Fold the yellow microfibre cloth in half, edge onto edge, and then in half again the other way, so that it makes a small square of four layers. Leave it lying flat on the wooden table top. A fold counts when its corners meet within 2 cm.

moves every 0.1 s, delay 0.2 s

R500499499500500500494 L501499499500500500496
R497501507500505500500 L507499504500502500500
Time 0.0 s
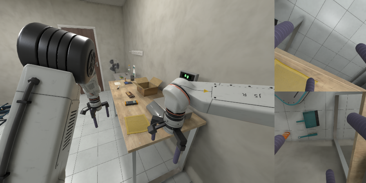C525 R533597317500600500409500541116e610527257 L430621382500600500409500541116e461504304

R491503521500514500486 L517500512500505500489
R486506534500521500500 L526502519500507500500
R483510542500526500491 L532503525500509500494
R482512544501529500500 L534503527500510500500
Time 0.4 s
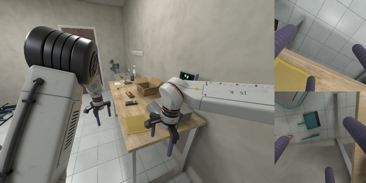C525 R529599327500600499418500558102e604527264 L437622387500600500412500547105e462507307

R482513544501530500492 L535504527501510500493e512516518
R482515542501530500500 L536504526501510500500e512518519
R483517540502530500491 L537504526500511500493e510519520
R484519538502530500500 L536505526501511499500e508521521
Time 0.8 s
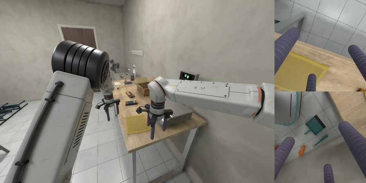C525 R522604344500600499447501585084e594530273 L450624398500600500419500559092e466511312

R485521536501531500491 L535507526501511499492e508522521
R486523533501531500500 L534508526501512500500e508525522
R488524531501530500492 L535509526501513500491e507528523
R489526528501530501500 L535510525500513499500e506531523
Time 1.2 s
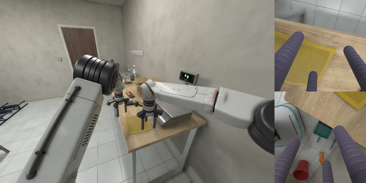C525 R515613361501600499491501600066e579538284 L466627410500600500431500572077e470519319

R490528525502530500491 L534511525500514499489
R491530521502530500500 L533514525501516500500
R492531518501530500493 L532517524501517500486
R494533514501529500500 L530521522501518499500
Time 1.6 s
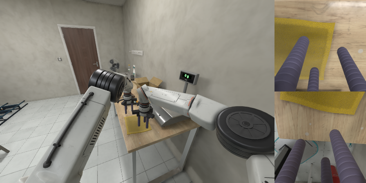C525 R510625373500600499537501593049e567549292 L481632422500600499448501585057e473531328

R495536511501526500500 L526526519501520499500
R497535507501518500500 L519525513501516500500
R498529503 L511521506501508500500
R500517500 L504513501
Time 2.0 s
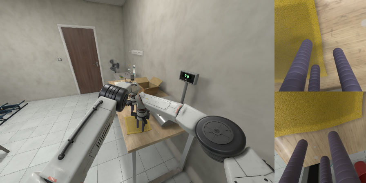C525 R507641380500600499571500570042e559560296 L493643432500600499474501596042e475548337

hold
hold
hold
hold
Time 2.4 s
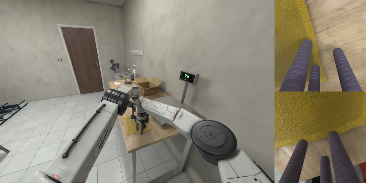C525 R507648380500600500573500568042e558566297 L495648433500600500477500597042e475555340

hold
hold
R501499497 L501498496
R501498496
hold
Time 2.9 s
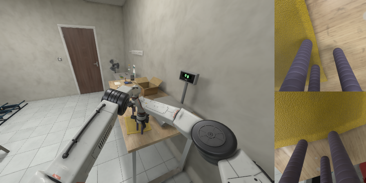C525 R507648380500600500573500568042e558566297 L495648433500600500477500597042e475555340

hold
hold
R502504499 L500503498
R502508499 L500507498
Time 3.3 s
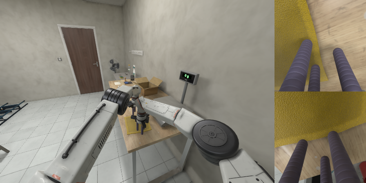C525 R507647380500600500573500568042e559565297 L495648433500600500477500597042e475554340

R502510498 L500509498500499500500
R501509498 L500508497
R501506498 L500506497
R500503498500499500493 L501503498501500500493
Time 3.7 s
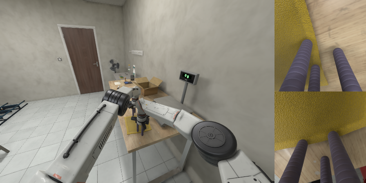C525 R508651380500600500573500568042e559567298 L495651433500600500477500597042e476556340

R500501499 L501501497
R500501500500500500490 L501501496500500500484
R500502501500500500490 L500501496
R500501501500500500490 L500501496500500500490
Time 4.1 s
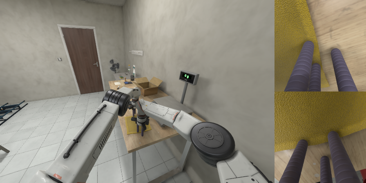C525 R508652381500600500573500569032e558569298 L495652433500600500477500597026e476556340

R500501501500500500490 L501501496
R500501500500500500490 L501501496500500500484
R500501500500500500490 L501501495
R500501500500500500494
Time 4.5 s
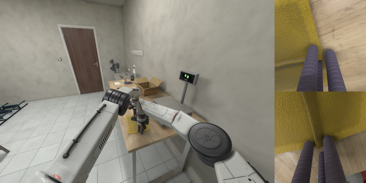C525 R507652382500600500572500569016e557569298 L495652432500600500477500597012e476555340

R500501499500500500494 L501501497
R500501498499500500495
hold
hold
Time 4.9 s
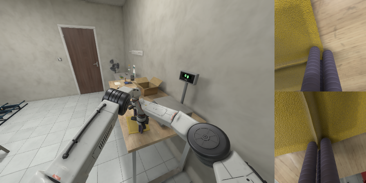C525 R507652383500600500573499569009e556570299 L496652431500600500477500597008e477554340

R501489498 L500488497
R502475498 L501474497
R506462498 L506462499501500500500
R512457499 L512457500503500501500e507491494
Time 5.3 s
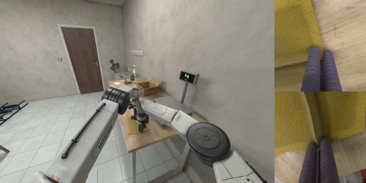C525 R507649382500600500572500569008e556569298 L495649430500600500477500597008e476553338

R522459502 L521458502504500501500e512497494
R529465504 L528464504504500502500e509506498
R528475505 L528475505504500502500e504511503
R523483504500500500500 L522483504503500501500e501513505
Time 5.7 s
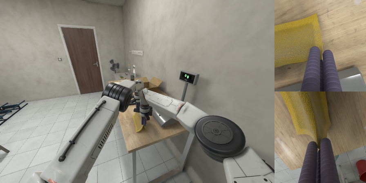C525 R516630384500600500572500569008e560558296 L504630433499600505477494597008e480547335

R512490501 L511491502502500500500
L503496499
L500498497
hold
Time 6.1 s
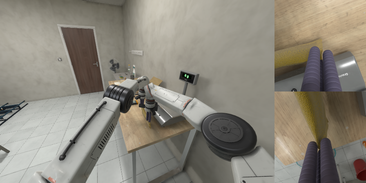C525 R522626386500600500572500569008e562557295 L510626434498600508477491597008e480548335

hold
hold
R501500498
L500500497
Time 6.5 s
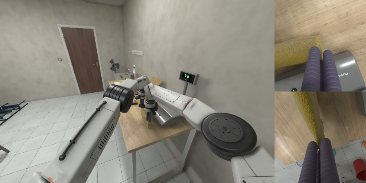C525 R522626386500600500573500569008e562556295 L510626434498600509477491597008e480548335

R501499497
hold
R501499498
hold
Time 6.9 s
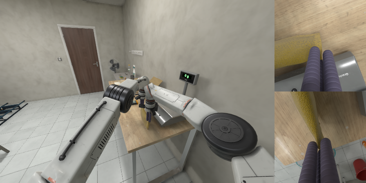C525 R522626385500600500572500569008e562556295 L510626434498600509477491597008e480548335

hold
R501499498
hold
hold
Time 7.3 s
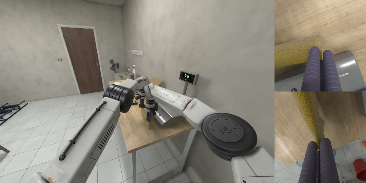C525 R522626385500600500572500569008e562556295 L510626434498600509477491597008e480548335

hold
hold
hold
hold
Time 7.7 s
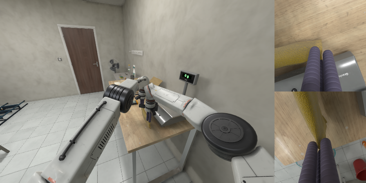C525 R522626386500600500572500569008e562557295 L510626434498600509477491597008e480548335

hold
hold
hold
hold
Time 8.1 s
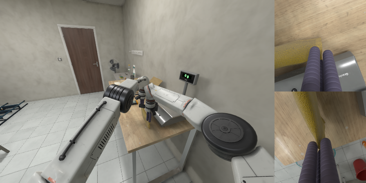C525 R522626386500600500572500569008e562557295 L510626434498600509477491597008e480548335

hold
hold
hold
hold
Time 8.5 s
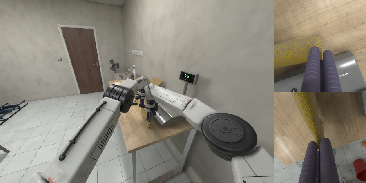C525 R522626386500600500572500569008e562557295 L510626434498600509477491597008e480548335

hold
hold
hold
R493507496 L493506496499500499500
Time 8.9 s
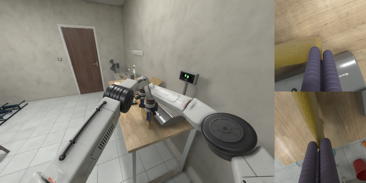C525 R522626386500600500572500569008e562557295 L510626434498600509477491597008e480548335

R484514493 L484513493498500499500
R474514492501500500500 L473513491496500499500
R468510491502500501500 L467510490496500499500
R465510489504500501500 L466510489497500499500
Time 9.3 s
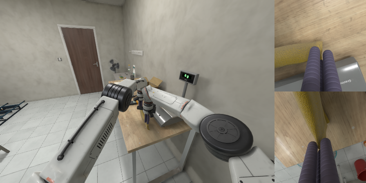C525 R517630384500600500573500569008e561558295 L505630433499600506477494597008e478547335

R467512490506500502500 L467512489497500500500
R471516491507500502500e499503501 L470515490
R472520492507500502500e497505501 L471520491499500500500
R472522492507500502500 L472522492
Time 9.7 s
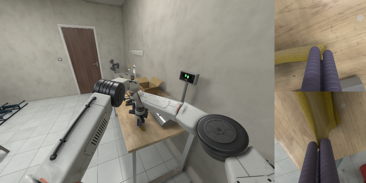C525 R502636381499600507573496569008e559559296 L491636429500600501477499597008e472542336

R473522492507500502500 L472521492
R475518493506500502500 L475517493
R480513494505500502526 L480513493500500500526
R489506496503500501500 L490506495
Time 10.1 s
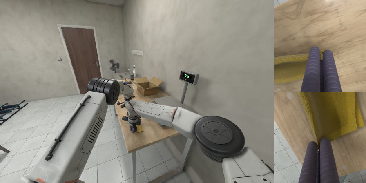C525 R490646378496599517573491568008e558560296 L478646426500600500476500597008e466540336

hold
L501498499
hold
R500499498
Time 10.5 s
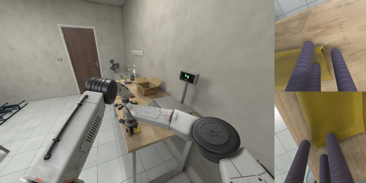C525 R486649377496598520573489568034e557562297 L474649425501600500477500597034e463540337

R500497498500500500504 L500496498500500501504
R501486495 L500485497500501500500
R504475493500501500505 L502475496500503500500
R513473493500506501500 L504478494500508500500e502494496
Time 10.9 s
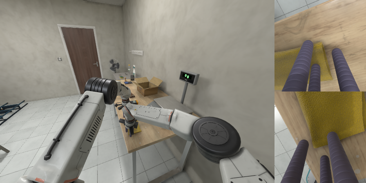C525 R486648377495598520573490568038e557562296 L474648425500600500477500597038e464540336

R521478494499511501507 L507487494500514500505
R523484497498515501500 L509493494500518500500
R520488497497517501507 L509495494500518500503
R521489497497517501500 L510495493500518500500
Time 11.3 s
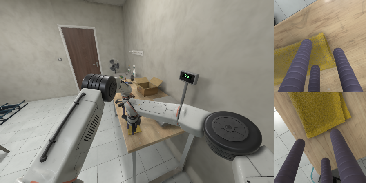C525 R492638375497598520580491559050e562555295 L476640424500600500492500600043e463535334

R524489497498517501507 L511494492500518500500
R527489496498516501500 L513495491500518500500
R529489496497516501507 L513496491500518500505
R531490497497517501500 L514497491500517500500
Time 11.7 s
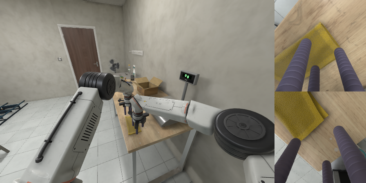C525 R502633374500599517593494536064e567551293 L481639421500600500521500598046e463533332

R532491497498517501507 L514498491500517500503
R533491497498516501500 L514499490500518500500
R534490497497516501507e514495494 L515499490500518500500
R536491497497517501500e514495494 L514500490500518500500
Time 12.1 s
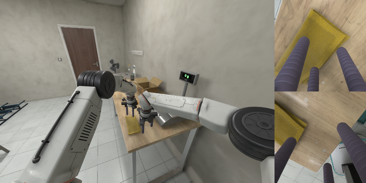C525 R515629373501599513599497511079e575548290 L486638417500600500546500589054e462531331

R536491497498517501507 L514501490500518500505
R537492497498516501500 L514502491501517500500
R538492497498516501506 L514502491501517500503
R538492497498517501500 L512502491500518500500
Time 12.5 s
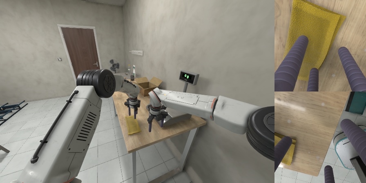C525 R533626373502600508598499482093e585545286 L493639413500600500571500570059e463529330

R538492497497517501507 L512503492500518500500
R539493497497517501500 L511505492500517500500
R539494496498517501507 L510505493500517500505
R539494496498516501500 L509505494500518500500e502508504
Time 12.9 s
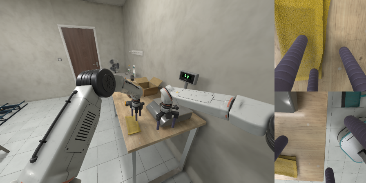C525 R548623372502600504592500460106e591544283 L498641411500600500586500551062e462529331

R537494496498515501503 L508507494500517500500e503508505
R530495497498513501500 L507510494500512500500e503510506
R521497498499509501500 L505512496500506500500e504511506
R511499498499505500500 L502509497500502500500
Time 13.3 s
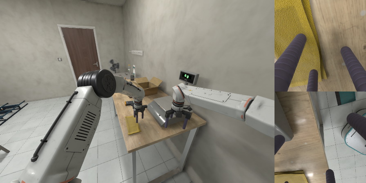C525 R564621371500600501580500439116e598543279 L502644408500600500596500527067e462531331

hold
hold
hold
hold
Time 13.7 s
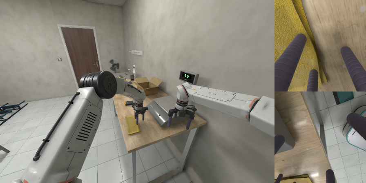C525 R568620371500600500575500434116e600544278 L503647408500600500597500524067e463532332

R500499499
R499499499 L500499500
R498498499 L500498500
hold
R500499499
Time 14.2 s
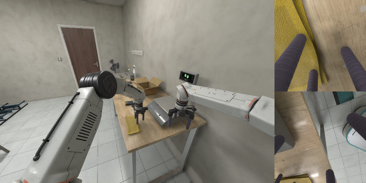C525 R568620371500600500575500434116e599543278 L502647408500600500597500524067e463532332

hold
hold
L499503501500499500500
L499508502500497500500
L499510501500497500500
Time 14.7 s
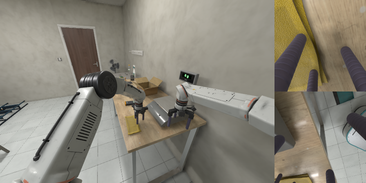C525 R568620371500600500575500434116e599543278 L503647408500600500597500524067e463532332

L500509500
L500505500
L500503499500500500489
L499502498
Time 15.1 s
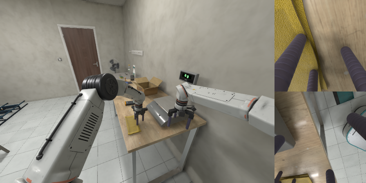C525 R568620371500600500575500434116e599543278 L502651409500600500596500527067e463535334

R500499499 L497501498501500500477
L496501498
L496501497500500499480
L496501497
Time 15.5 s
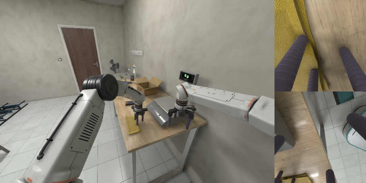C525 R568620371500600500575500434116e599544278 L502652409500600500596500527052e463535334

L497501498500500500489
L496501498
L496501497500500500480
L496501497
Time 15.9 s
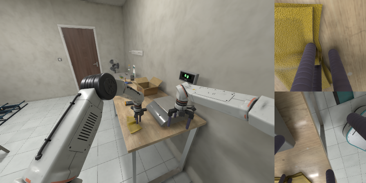C525 R568620371500600500575500434116e599544278 L500652409500600500596500527020e462535334

L497501498
L497501498
hold
hold
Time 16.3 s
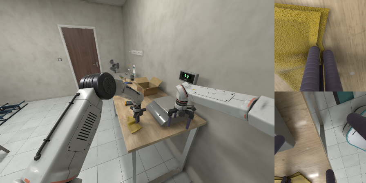C525 R568620371500600500575500434116e599544278 L499652409500600500596500527010e461534334

hold
L499491498499500502500
L499480498499500504500
L499471500498500507500
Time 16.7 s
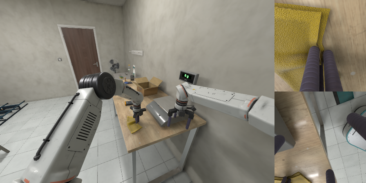C525 R568620371500600500575500434116e599544278 L499650408499600500596501527010e461533333

L498466503497500511500
L496466509496499514500
L494471515495499515500
L493479519496500512500
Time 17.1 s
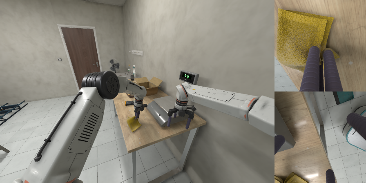C525 R568620371500600500575500434116e599543278 L498638410487599497595513527010e466532331

L492485521498500509500
L492487521498500507500
L493489519499500505500
L494493515500500503500
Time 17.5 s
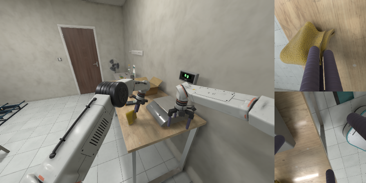C525 R568620371500600500575500434116e599543278 L495630419471595492592530527010e474543335

L496497507500500502500
hold
hold
hold
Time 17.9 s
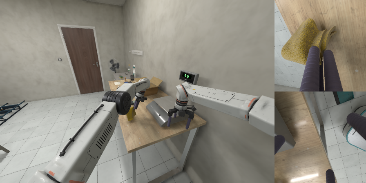C525 R568620371500600500575500434116e599543278 L493628425467594491590534526010e476556340

hold
hold
L499500495
hold
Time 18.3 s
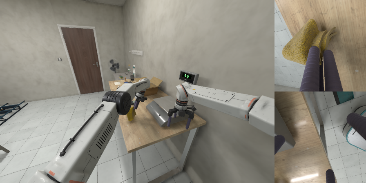C525 R568620371500600500575500434116e599543278 L493627425467594491590534526010e476556340

hold
L499498497
hold
hold
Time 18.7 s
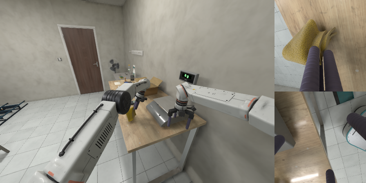C525 R568620371500600500575500434116e599543278 L493628425467594491590534526010e476555339

hold
hold
hold
hold
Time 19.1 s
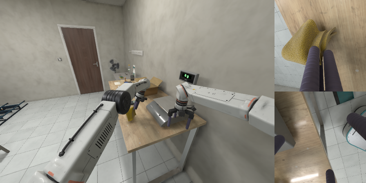C525 R568620371500600500575500434116e599543278 L493628425467594491590534526010e476555339

hold
hold
hold
hold
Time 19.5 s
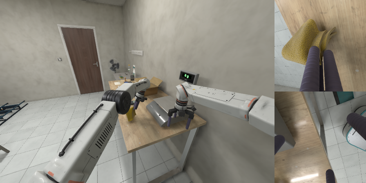C525 R568620371500600500575500434116e599543278 L493628425467594491590534526010e476555339

hold
hold
hold
hold
hold
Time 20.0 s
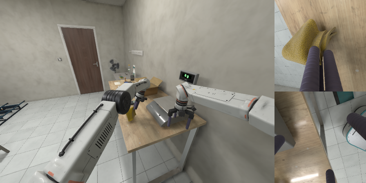C525 R568620371500600500575500434116e599543278 L493628425467594491590534526010e476555339

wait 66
Le496509504
hold
Le495511505
hold
Le495512505
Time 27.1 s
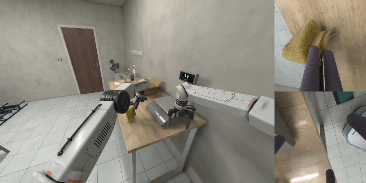C525 R568620371500600500575500434116e599544278 L493628425467594491590534526010e475555340

hold
Le495513505
hold
Le497514504
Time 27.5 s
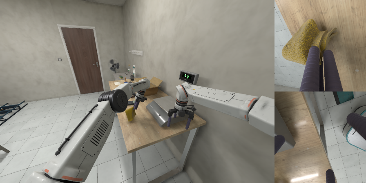C525 R568620371500600500575500434116e599544278 L493628425467594491590534526010e471556341

hold
L500501494e496509503
L503505486
L505508477
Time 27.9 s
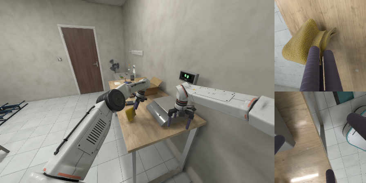C525 R568620371500600500575500434116e599543278 L493628424467594491590534526010e467557343

L508506469
L510503463
L510503462
L510505463
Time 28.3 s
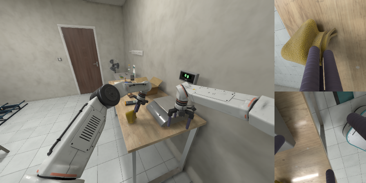C525 R568620371500600500575500434116e599543278 L495631416467594491590534526010e462549341

L510509464
L510513466500500500500
L509514468504500500500e496491496
L508513471510500500500
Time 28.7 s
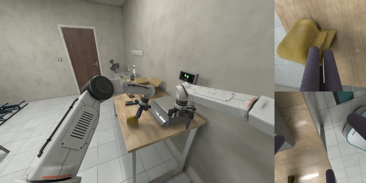C525 R568620371500600500575500434116e599543278 L500634400467594491590534526010e457540338

L506512476515500500500
L505510482517500500500
L504507488518501500500
L504506491519502500500
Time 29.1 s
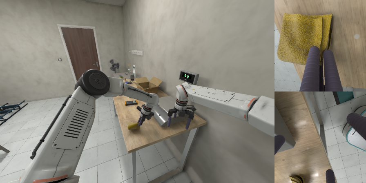C525 R568620371500600500575500434116e599544278 L503641388467594505590531530010e455532333

L503505491519502500500e518485485
L502505491519502500500
L503505491519502500500
L503505491518503501500
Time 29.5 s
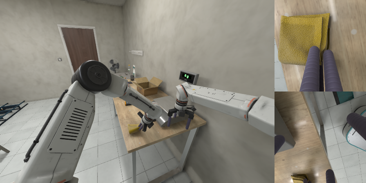C525 R568620371500600500575500434116e599544278 L505644384467589531591521536010e460524326

L503504492516503501500
L502503494513502501500
L500501496507501501500
hold
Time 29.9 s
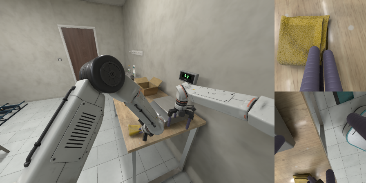C525 R568620371500600500575500434116e599544279 L506647380469576557593511536010e478518315

L499499499
hold
hold
hold
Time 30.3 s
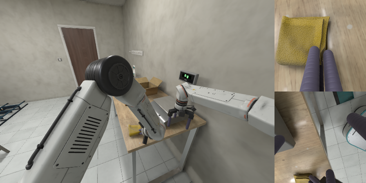C525 R568620371500600500575500434116e599544279 L506648380468574560593510536010e479518314

L500499500501500500500
L500499501
hold
hold
hold
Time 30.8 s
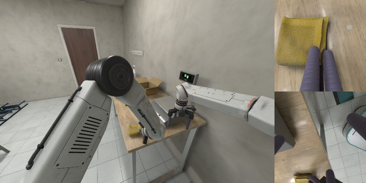C525 R568620371500600500575500434116e599544279 L506648380469573560593510536010e479518314

L500499498
L501498495502500500500
L502498491503500501500e509502497
L503499490504500501500
L502499491504499501500
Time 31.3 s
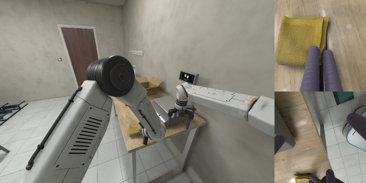C525 R568620371500600500575500434116e599544278 L507648379468573561593510536010e480518313

L501499494
L500499497
hold
hold
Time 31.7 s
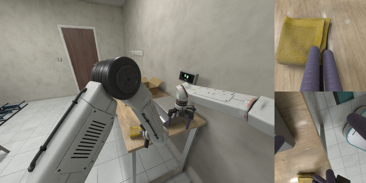C525 R568620371500600500575500434116e599544279 L508648376467570564592510537010e485518311

hold
hold
Le491505511
Le482508520
Le481509521
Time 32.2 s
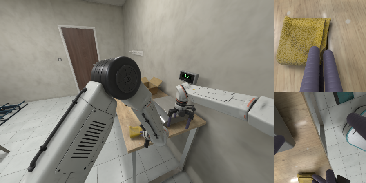C525 R568620371500600500575500434116e599544279 L507647376467570564592510537010e483519312

Le482510520
L500499499e482511520
Le482512520
Le482513519
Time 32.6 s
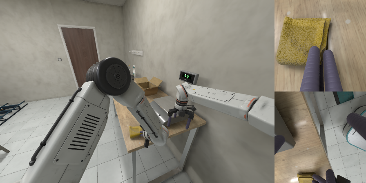C525 R568620371500600500575500434116e599544278 L508647376467570563592510537010e476521318

Le482515519
Le482515518
Le483516517
Le484517516
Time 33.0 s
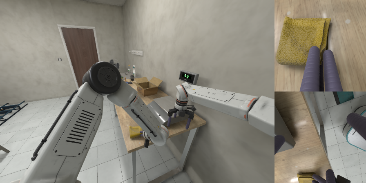C525 R568620371500600500575500434116e599544279 L508647376467570563592510537010e467526326

Le484518516
Le484519516
Le485519514
L499498500503500501500e493515510
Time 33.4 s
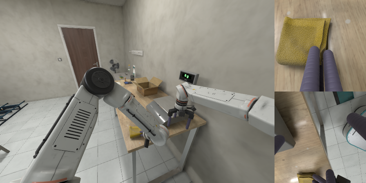C525 R568620371500600500575500434116e599544278 L508647376467570563592510537010e459532333

L499494500508500503500e509505502
L500491500513501504500
L501492500515500504500
L500493500516500504500
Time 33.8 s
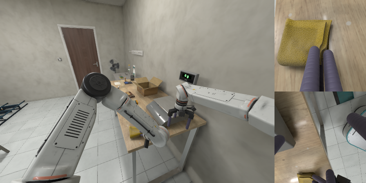C525 R568620371500600500575500434116e600544278 L507646376466566567592509538010e457537336

L500494499516500504500
L501497497516501504500
L501499495515502504500e540509489
L502501492514503504500
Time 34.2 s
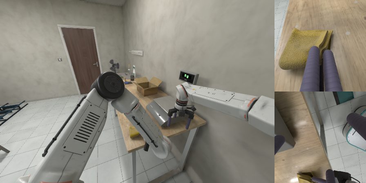C525 R568620371500600500575500434116e599544279 L507644377463547580592506539010e472535332

L502504490512502503500
L502505491509502502500
L501502495
L499500498501500500500
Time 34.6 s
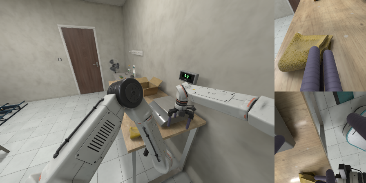C525 R568620371500600500575500434116e599544279 L508645374464528589593503536010e490538325

L499499499
hold
L500499499500500500516
L502498500
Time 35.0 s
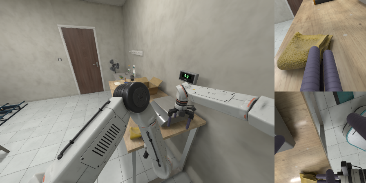C525 R568620371500600500575500434116e599544279 L509646373465524591594502535010e494540324

L504498496500500500518
L507498484
L509494474499500500529e510497491
L511484471496500499500e496486493
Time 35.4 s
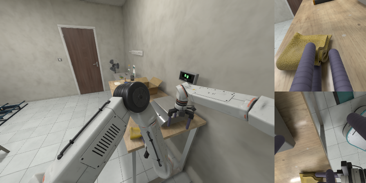C525 R568620371500600500575500434116e599544278 L510645371465524591594502535028e496539322

L509476475491499497540e478476498
L505471482486499496532e457472507
L503467490484500495536e445471509
L501466495483500495500e445471503
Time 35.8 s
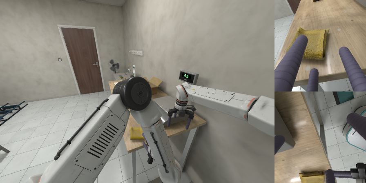C525 R568620371500600500575500434116e599544279 L514640361466531589594503535073e492533320

L500469498484500495511e448478502
L500475499487500496500e456490505
L500483499492500497500e469498506
L500491500496500499500
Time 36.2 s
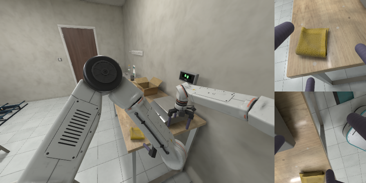C525 R568620371500600500575500434116e599544279 L515626358469555578594505534116e469520321

hold
hold
hold
hold
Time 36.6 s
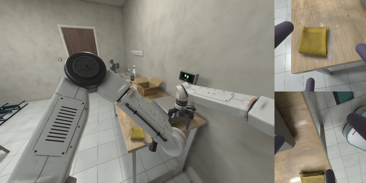C525 R568620371500600500575500434116e599544279 L516621358470562573594505534116e460519322

hold
hold
hold
hold
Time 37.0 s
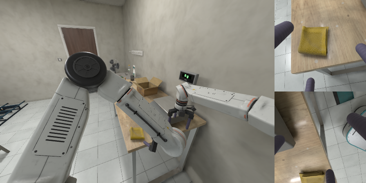C525 R568620371500600500575500434116e599544279 L515621358470561573594505534116e460519322

hold
hold
hold
hold
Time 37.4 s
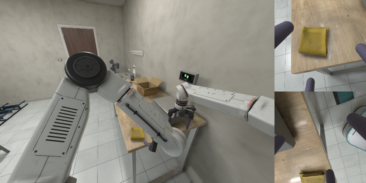C525 R568620371500600500575500434116e599544279 L515621358470561573594505534116e460519322

done
